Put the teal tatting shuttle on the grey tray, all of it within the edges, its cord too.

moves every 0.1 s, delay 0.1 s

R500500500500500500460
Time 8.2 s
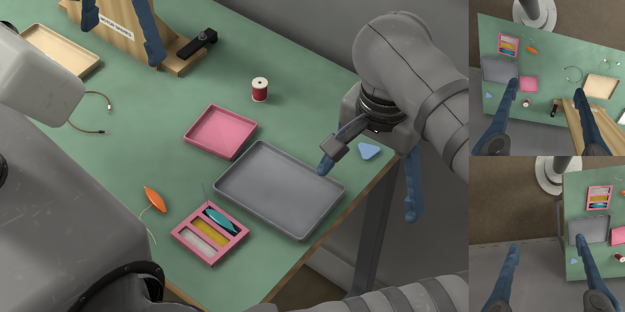C549 R541714415500600500421500561124e570654337 L453700480500600500421500561124e374653499

R493503503500497500460
R481507509500492500460
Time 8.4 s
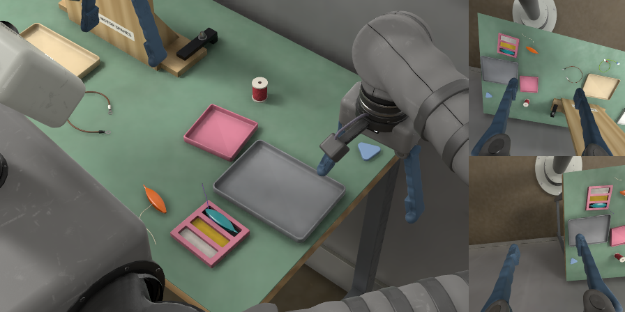C549 R540714415500600500421500561124e570654337 L453700480500600500421500561124e374653499

R470510513500485500500
R465512516500480500460
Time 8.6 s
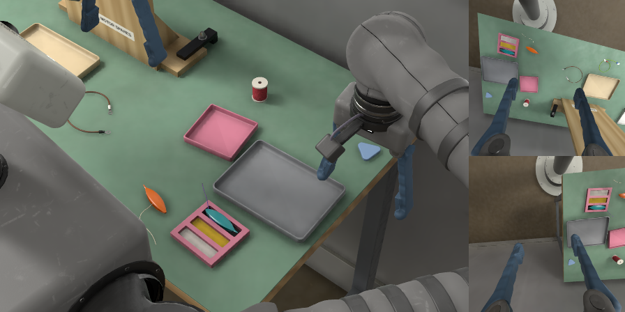C549 R536715417500600500417500556085e569655340 L453700480500600500421500561124e374653499

R464513516500477500460
R464514517500476500460
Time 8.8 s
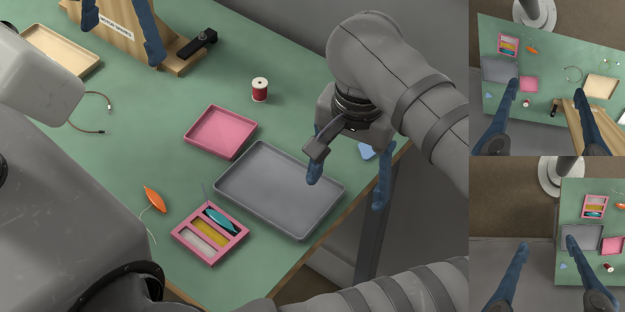C549 R531717420500600500411500545084e568657345 L453700480500600500421500561124e374653499

R463515517500476500460e489519531
R464515517500476500460
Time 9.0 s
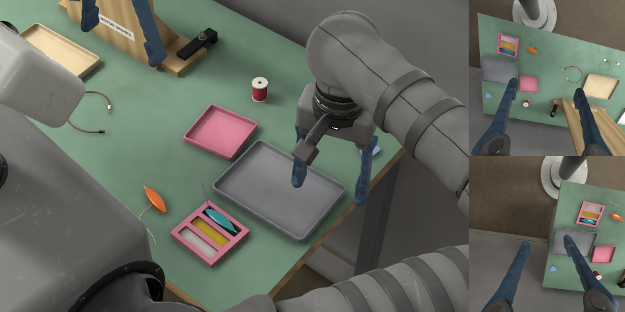C549 R527719422500600500407500536063e567658348 L453700480500600500421500561124e374653499

R464515516500476500471
R464516516501476500500
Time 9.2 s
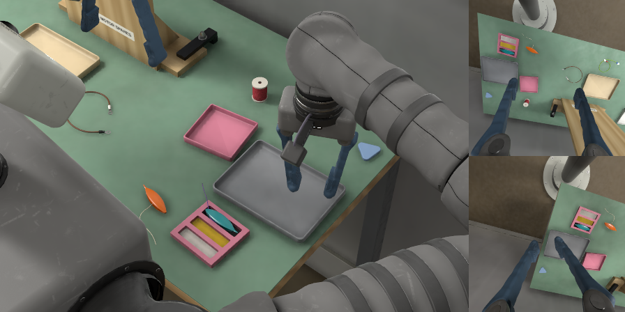C549 R520722425500600499402501520022e565662356 L453700480500600500421500561124e374653499

R464516516501475501500
R464517516501475501500
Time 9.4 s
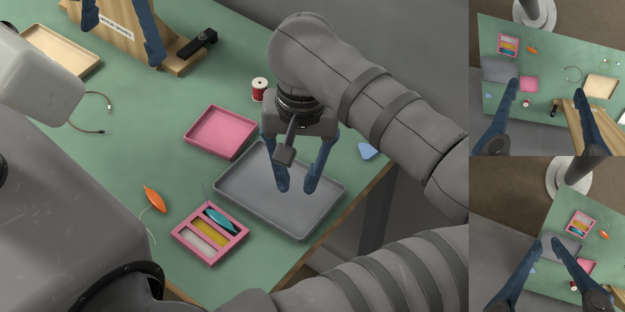C549 R514725428500600500400500507020e562665360 L453700480500600500421500561124e374653499

R465518516500476500500e481524528
R466519516500476500500
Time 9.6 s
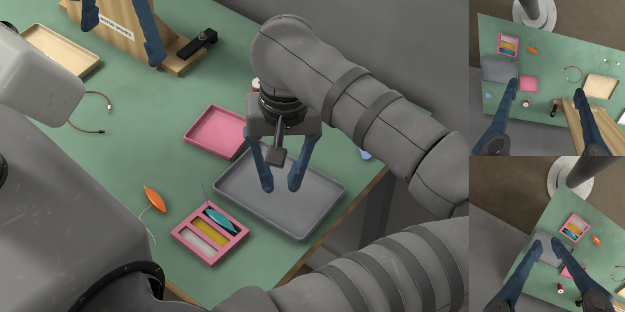C549 R508727431500600500400500493020e560668365 L453700480500600500421500561124e374653499

R466520515500476500500
R467520515501475500500
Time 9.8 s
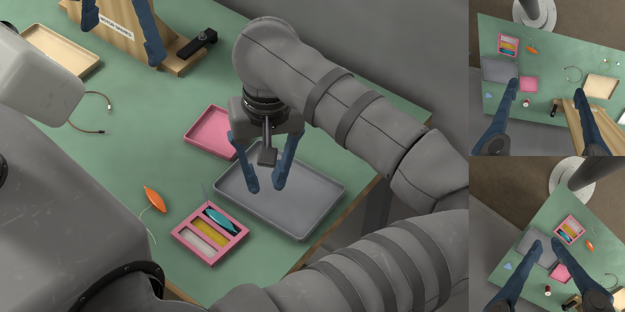C549 R503731433500600499402500480020e556672370 L453700480500600500421500561124e374653499

R467522514501475500500
R468524514501476500500
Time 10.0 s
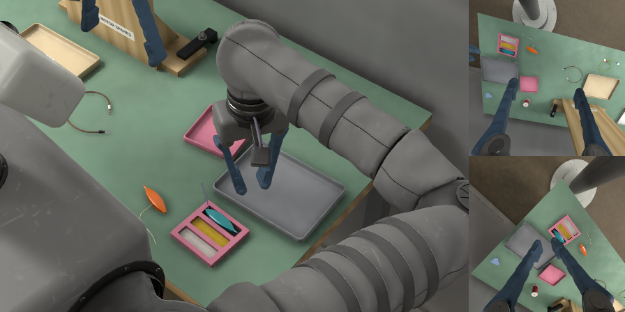C549 R498734436500600500406500467020e553676374 L453700480500600500421500561124e374653499

R470526514500476500500e475531518
R472529513500476500500
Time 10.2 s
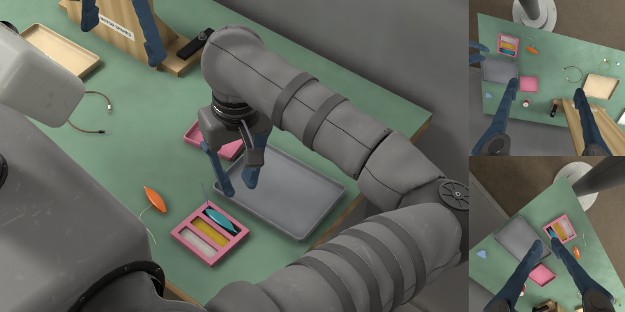C549 R494737438500600500409500458020e551678375 L453700480500600500421500561124e374653499

R476530511500476500500
R482530508501477500500
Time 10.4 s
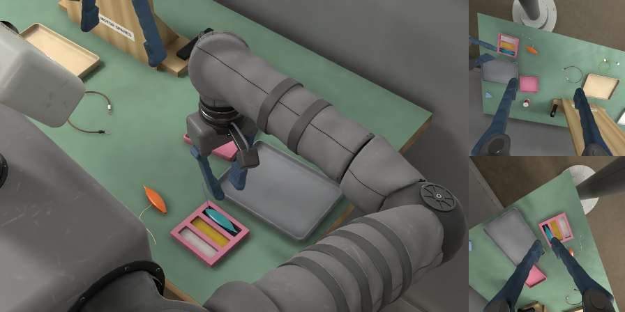C549 R489743440500600499418500443020e545685380 L453700480500600500421500561124e374653499

R488526505501481500500
R493519503501486500500
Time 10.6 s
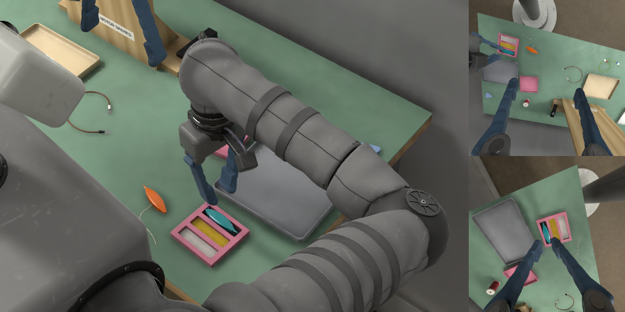C549 R487747441500600499425500434020e543690380 L453700480500600500421500561124e374653499

R496512502501491500500
R499507501
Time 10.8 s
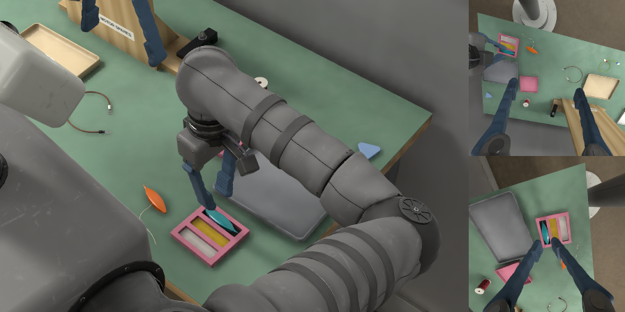C549 R486750442500600500429500429020e541692380 L453700480500600500421500561124e374653499

R500504500
hold
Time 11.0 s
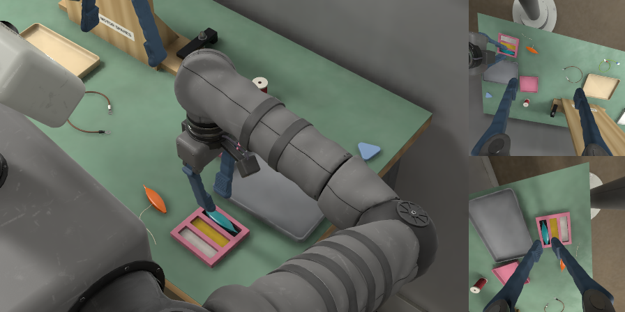C549 R486750442500600500431500428020e541693380 L453700480500600500421500561124e374653499

hold
hold
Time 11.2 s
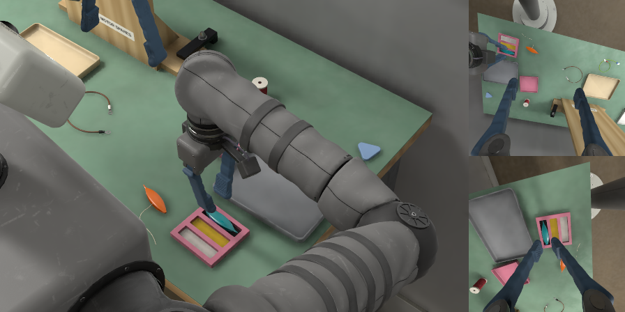C549 R486751442500600500431500428020e541693380 L453700480500600500421500561124e374653499

R506516496
R512530492e501525482
R513537492e499530480
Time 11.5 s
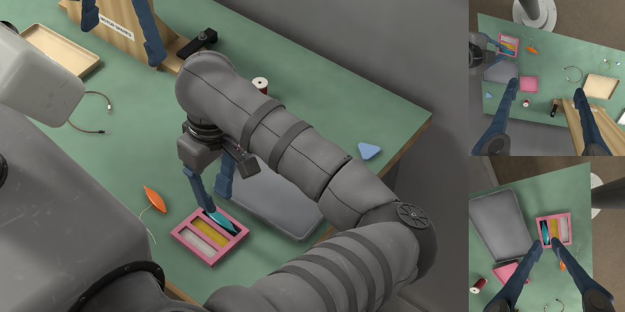C549 R487752441500600500431500428020e541696378 L453700480500600500421500561124e374653499

R509532495
R504523498
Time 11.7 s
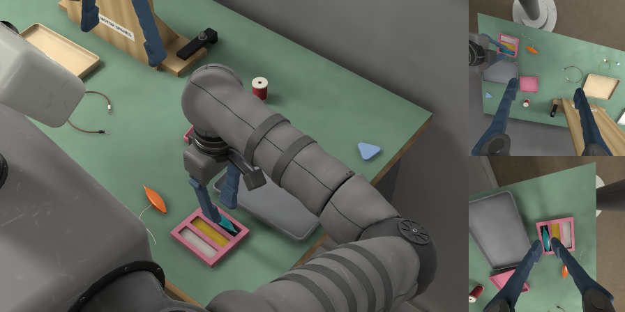C549 R489757440500600500431500428020e541699376 L453700480500600500421500561124e374653499

R501515499500500500500
R500509500
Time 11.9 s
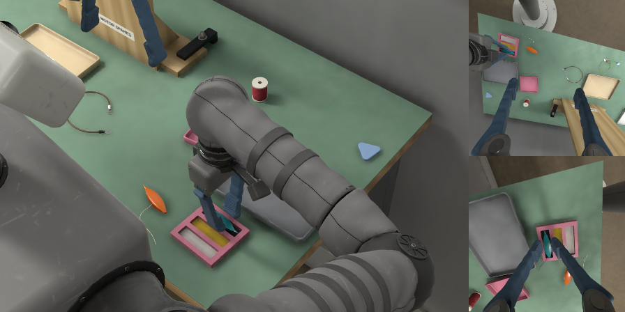C549 R489762440500600500431500428020e541702374 L453700480500600500421500561124e374653499

R500505500
hold
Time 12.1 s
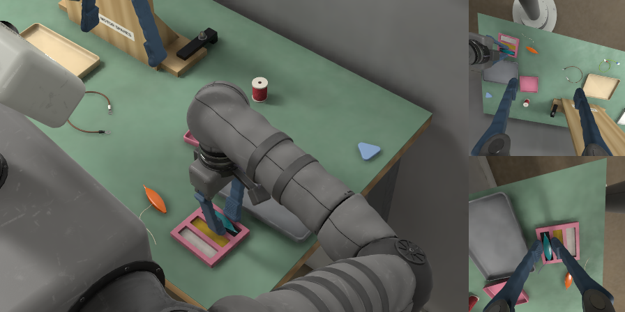C549 R490763440500600500431500428020e540703373 L453700480500600500421500561124e374653499

R500503500500500500490
R500503500500500500490
R500503500500500500490
hold
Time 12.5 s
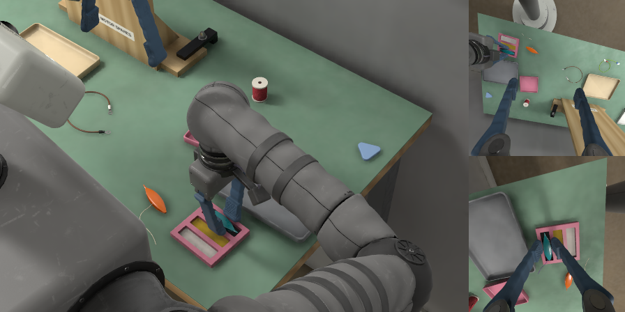C549 R490763440500600500431500428020e540703373 L453700480500600500421500561124e374653499

hold
hold
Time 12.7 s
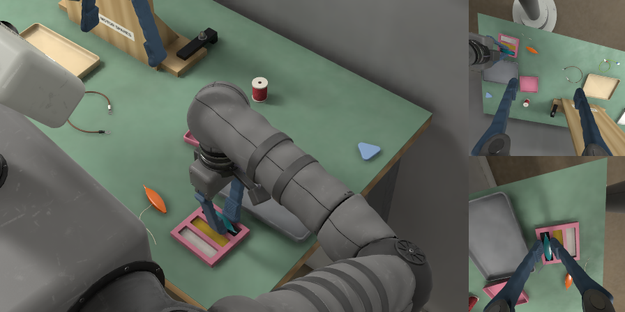C549 R490763440500600500431500428015e540703373 L453700480500600500421500561124e374653499

hold
R500503500500500500508
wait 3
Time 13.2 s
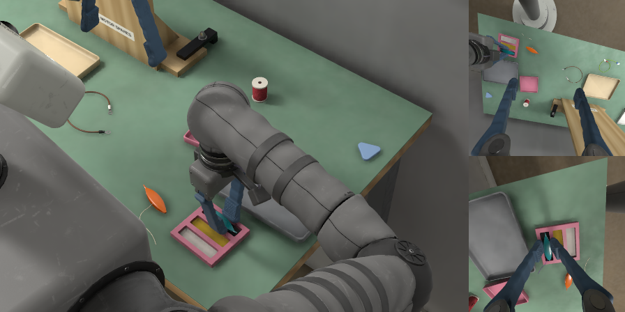C549 R490763440500600500431500428015e540703373 L453700480500600500421500561124e374653499

hold
hold
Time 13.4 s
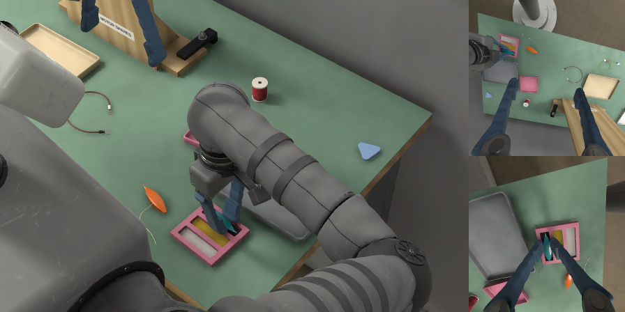C549 R490763440500600500431500428015e540703373 L453700480500600500421500561124e374653499

R500498499
R500491499
R500477500
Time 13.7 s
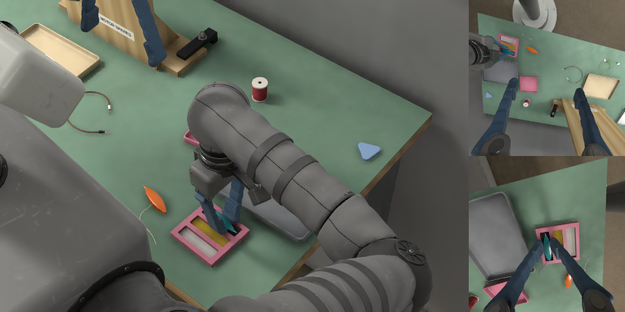C549 R490763440500600500431500428015e540703373 L453700480500600500421500561124e374653499

R501462501
R504447505500498500500e511462514
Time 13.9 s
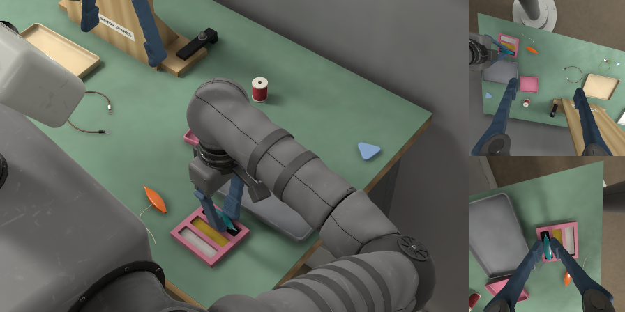C549 R490758440500600501431501428015e542699375 L453700480500600500421500561124e374653499

R508438509499497500500e511455516
R517438519499496500500e509455516
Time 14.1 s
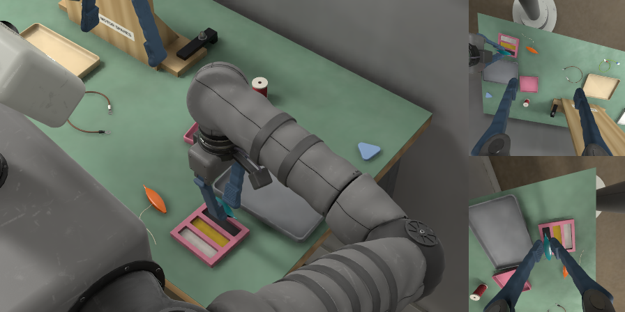C549 R491749441500600501431501427015e544693377 L453700480500600500421500561124e374653499

R526444528499496500500e505459515
R537462539499496500500e499473513
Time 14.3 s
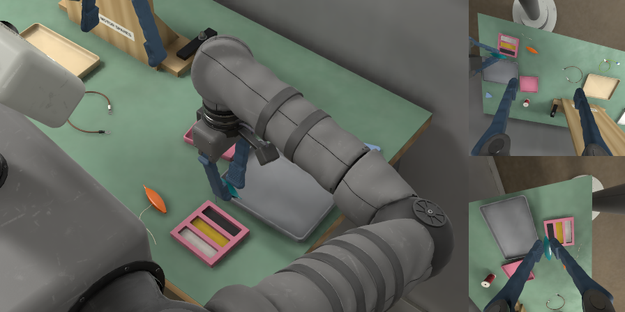C549 R493742443500600500433500426015e545689378 L453700480500600500421500561124e374653499

R543480545500496500500e493488512
R540498542
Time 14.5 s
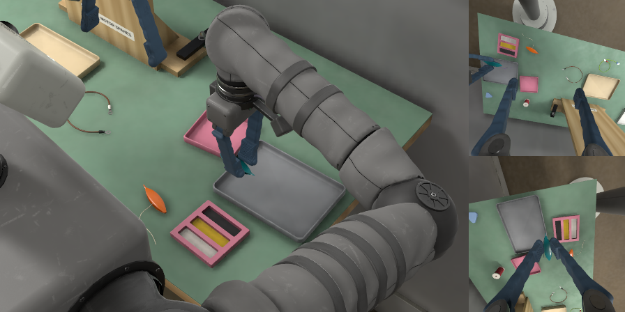C549 R501735451500600499435499424015e545683381 L453700480500600500421500561124e374653499

R533507535501497499500
R521509521
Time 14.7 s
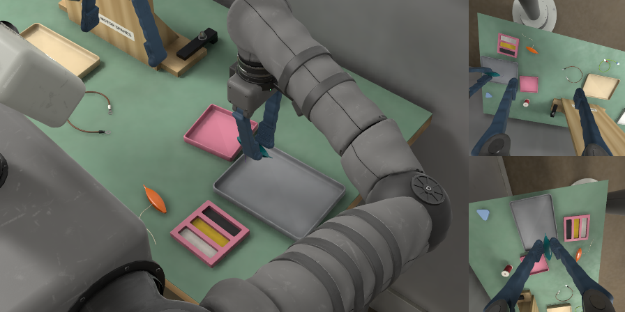C549 R507735457499600499436499423015e543683383 L453700480500600500421500561124e374653499

R511506511
hold
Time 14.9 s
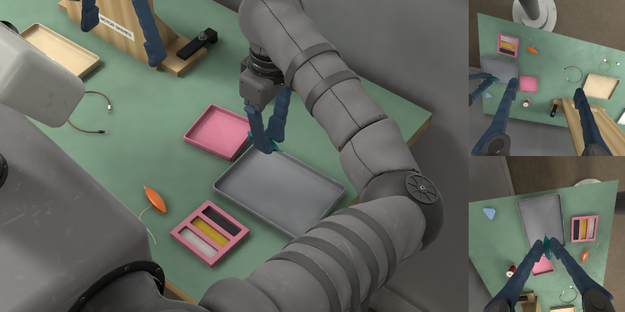C549 R509736459500600499437500423015e542684384 L453700480500600500421500561124e374653499

hold
hold
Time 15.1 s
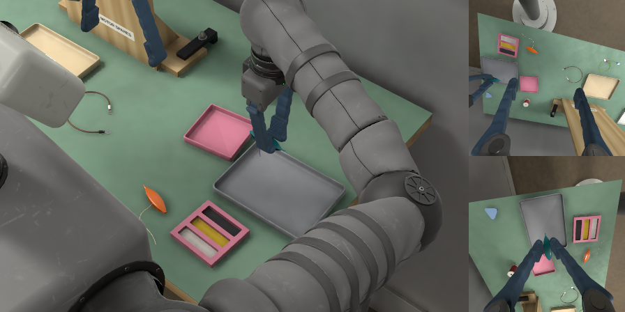C549 R510736459500600500437500422015e542684384 L453700480500600500421500561124e374653499

R500501500
hold
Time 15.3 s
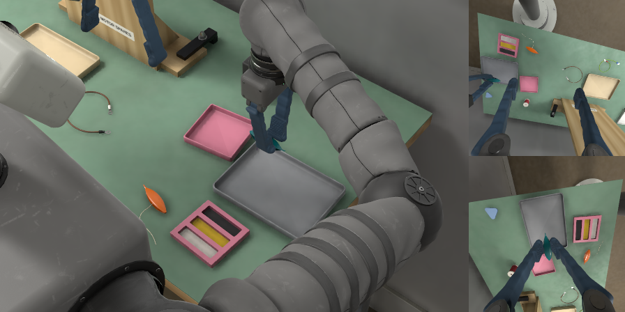C549 R510737460500600500437500422015e542684384 L453700480500600500421500561124e374653499

hold
hold
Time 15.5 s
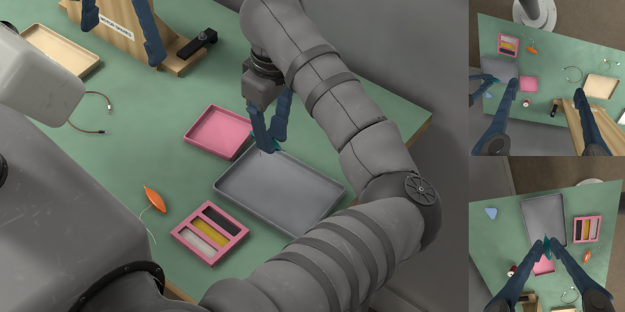C549 R510737459500600500437500422015e542684384 L453700480500600500421500561124e374653499

hold
hold
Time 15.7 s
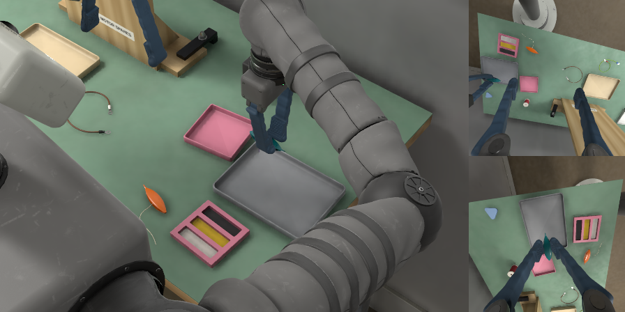C549 R510737459500600500437500422015e542684384 L453700480500600500421500561124e374653499

hold
hold
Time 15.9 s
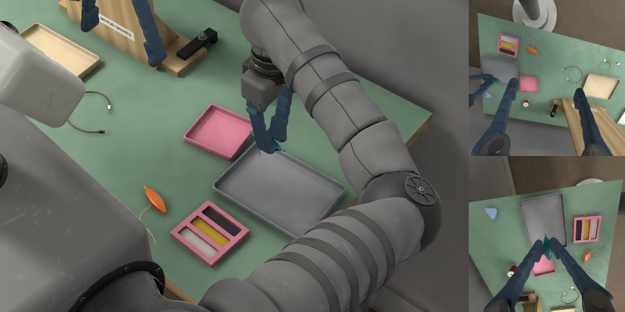C549 R510737459500600500437500422015e542684384 L453700480500600500421500561124e374653499

hold
hold
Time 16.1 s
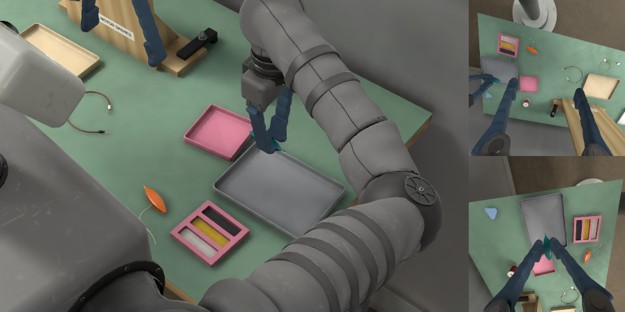C549 R509737459500600500437500422015e542684384 L453700480500600500421500561124e374653499

hold
hold
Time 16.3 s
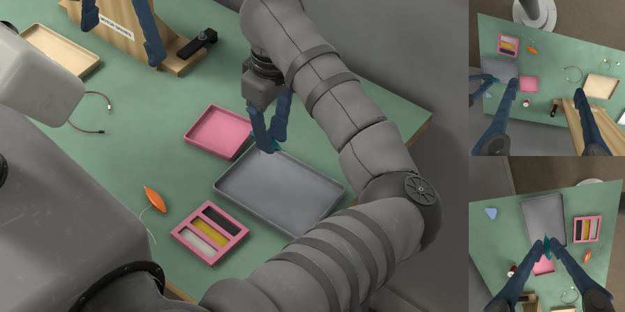C549 R509737459500600500437500422015e542684384 L453700480500600500421500561124e374653499

hold
hold
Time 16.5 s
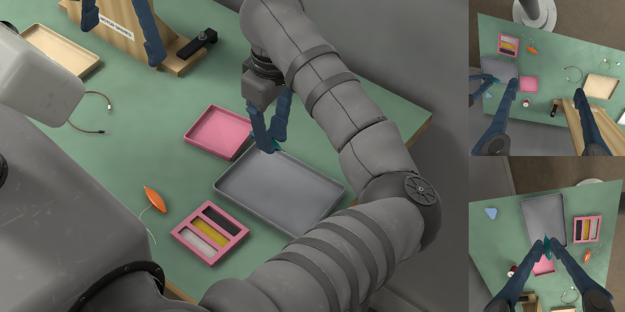C549 R509737459500600500437500422015e542684384 L453700480500600500421500561124e374653499

hold
hold
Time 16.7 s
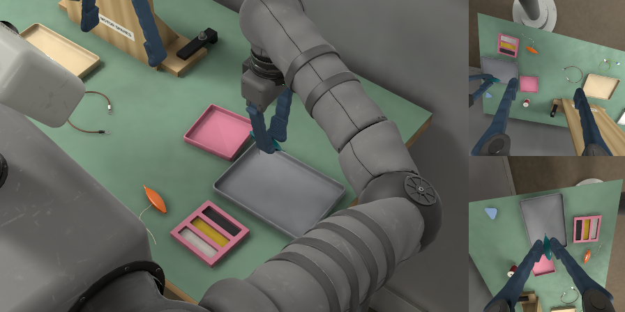C549 R509737459500600500437500422015e542684384 L453700480500600500421500561124e374653499

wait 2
R504512497
R508525494
R514541489
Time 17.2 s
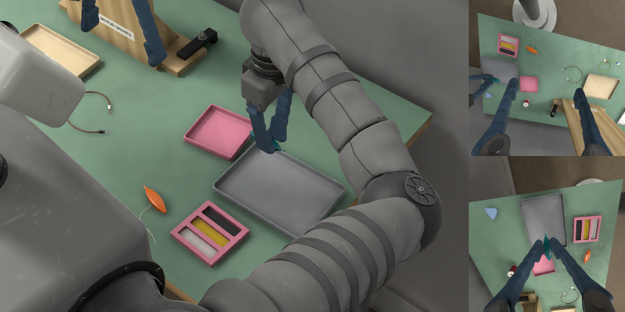C549 R510738459501600500437500422015e542686383 L453700480500600500421500561124e374653499

R519550486e503538476
R522553483e503540472
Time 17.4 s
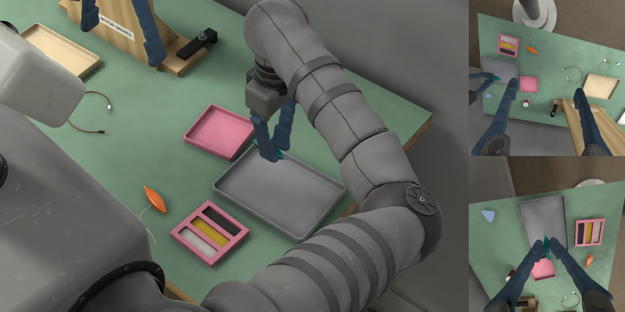C549 R512745458500600500437500422015e542691380 L453700480500600500421500561124e374653499

R523550483
R518540485
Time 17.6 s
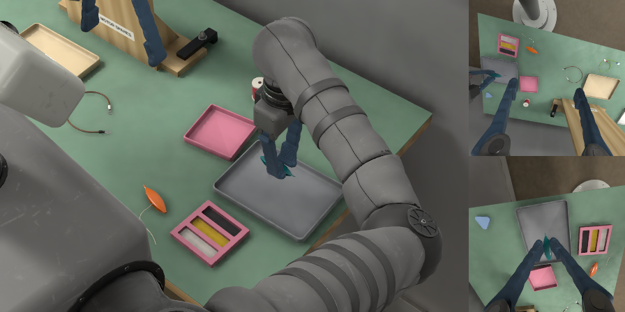C549 R516753455500600500437500422015e543698375 L453700480500600500421500561124e374653499

R513529489
R508519494
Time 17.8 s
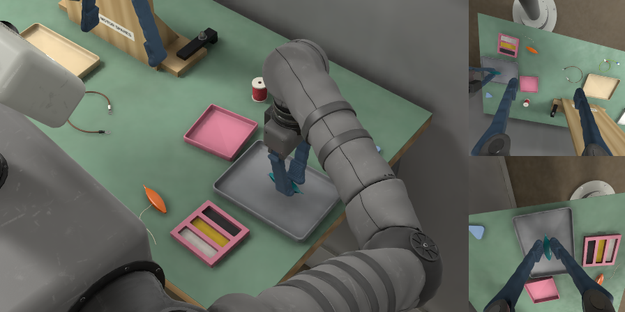C549 R519760452500600500437500422015e543701372 L453700480500600500421500561124e374653499

R504511497
R502506499
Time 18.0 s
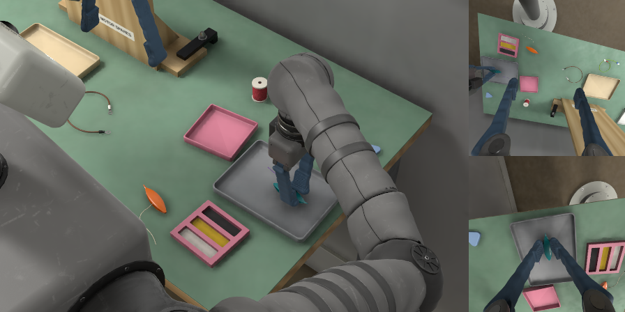C549 R520763451500600500437500422015e543702371 L453700480500600500421500561124e374653499

hold
hold
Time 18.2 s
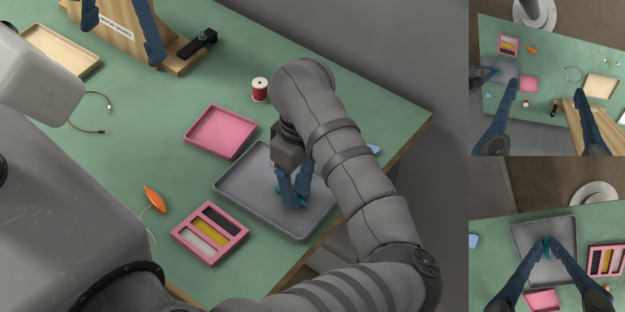C549 R520763451500600500437500422015e543703371 L453700480500600500421500561124e374653499

hold
R500501500500500500540
R500501500500500500540
R500501500500500500540
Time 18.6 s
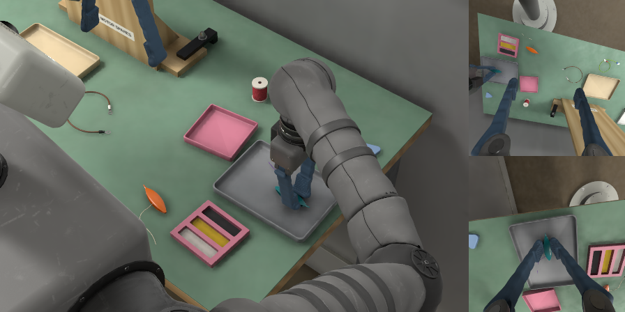C549 R520763451500600500437500422015e543703371 L453700480500600500421500561124e374653499

R500501500500500500540
R500500500500500500527
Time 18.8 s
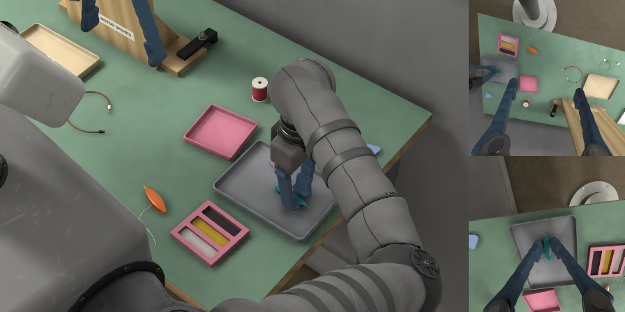C549 R520764451500600500437500422042e543703371 L453700480500600500421500561124e374653499

hold
R500494500
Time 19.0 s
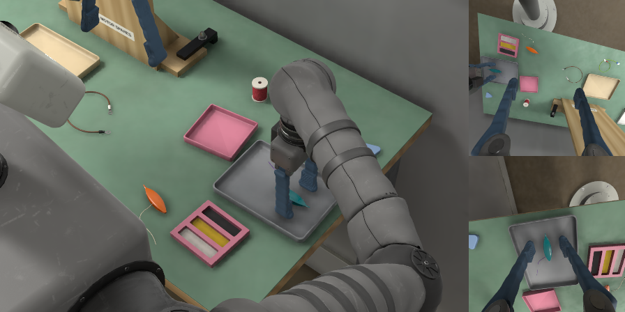C549 R520764451500600500437500422055e543703371 L453700480500600500421500561124e374653499

R500484500
R500467500
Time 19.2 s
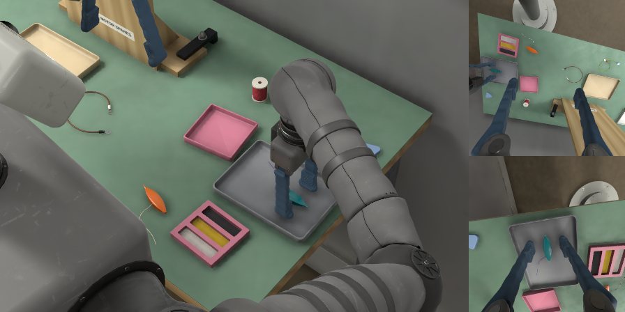C549 R520763451500600500437500422056e543702371 L453700480500600500421500561124e374653499

R500449500
R500437500
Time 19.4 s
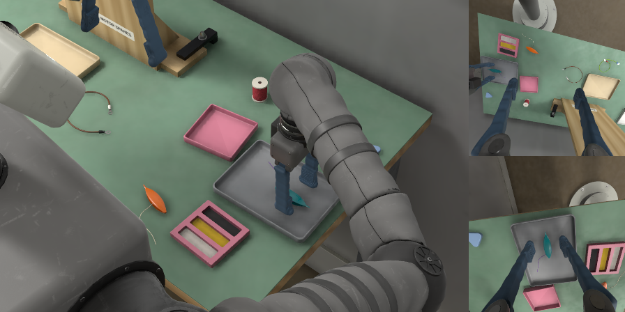C549 R520758451500600500437500422056e545698372 L453700480500600500421500561124e374653499

R500433500
R500445500e511463508
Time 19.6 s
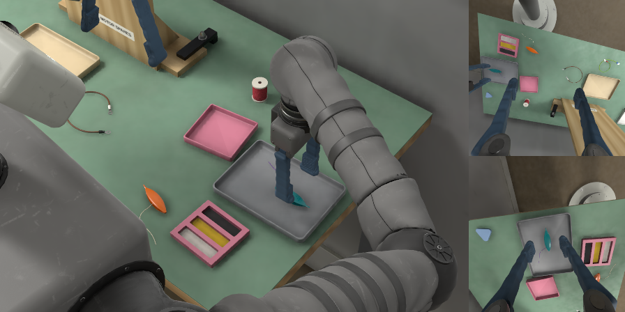C549 R520748451501600501437501423056e548691373 L453700480500600500421500561124e374653499

R500465500
hold
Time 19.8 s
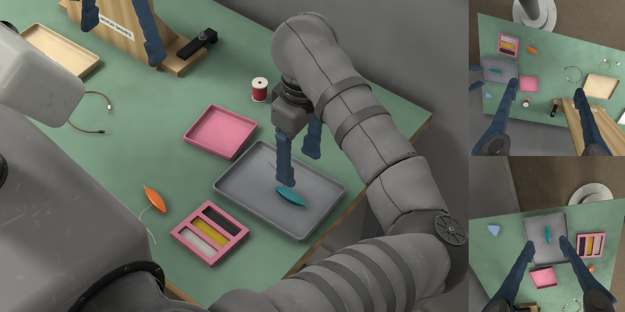C549 R520739451501600501437501423056e550686374 L453700480500600500421500561124e374653499

hold
hold
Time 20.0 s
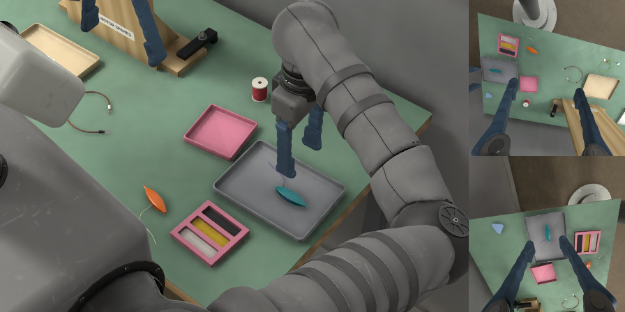C549 R520736451500600500437500422056e550685374 L453700480500600500421500561124e374653499

hold
hold
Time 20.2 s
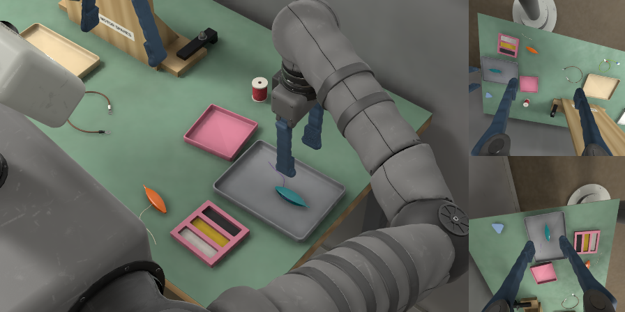C549 R520736451500600500437500423056e550685374 L453700480500600500421500561124e374653499

hold
hold
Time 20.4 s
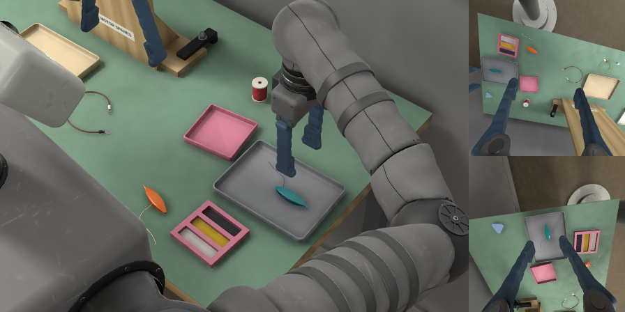C549 R520736451500600500437500423056e550685374 L453700480500600500421500561124e374653499

hold
hold
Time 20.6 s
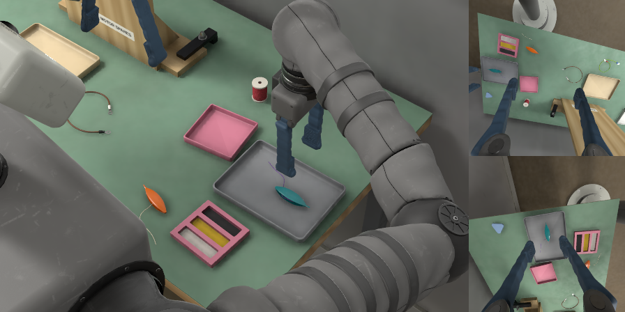C549 R520736451500600500437500423056e550685374 L453700480500600500421500561124e374653499

hold
hold
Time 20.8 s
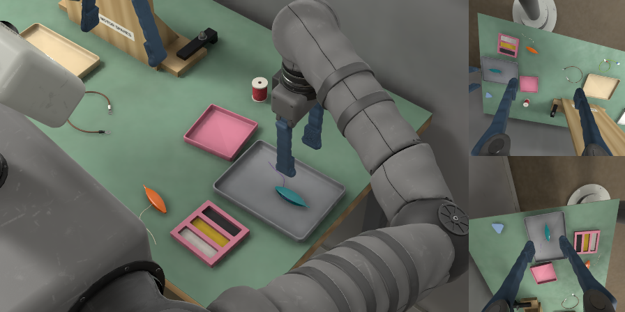C549 R520736451500600500437500423056e550685374 L453700480500600500421500561124e374653499

done
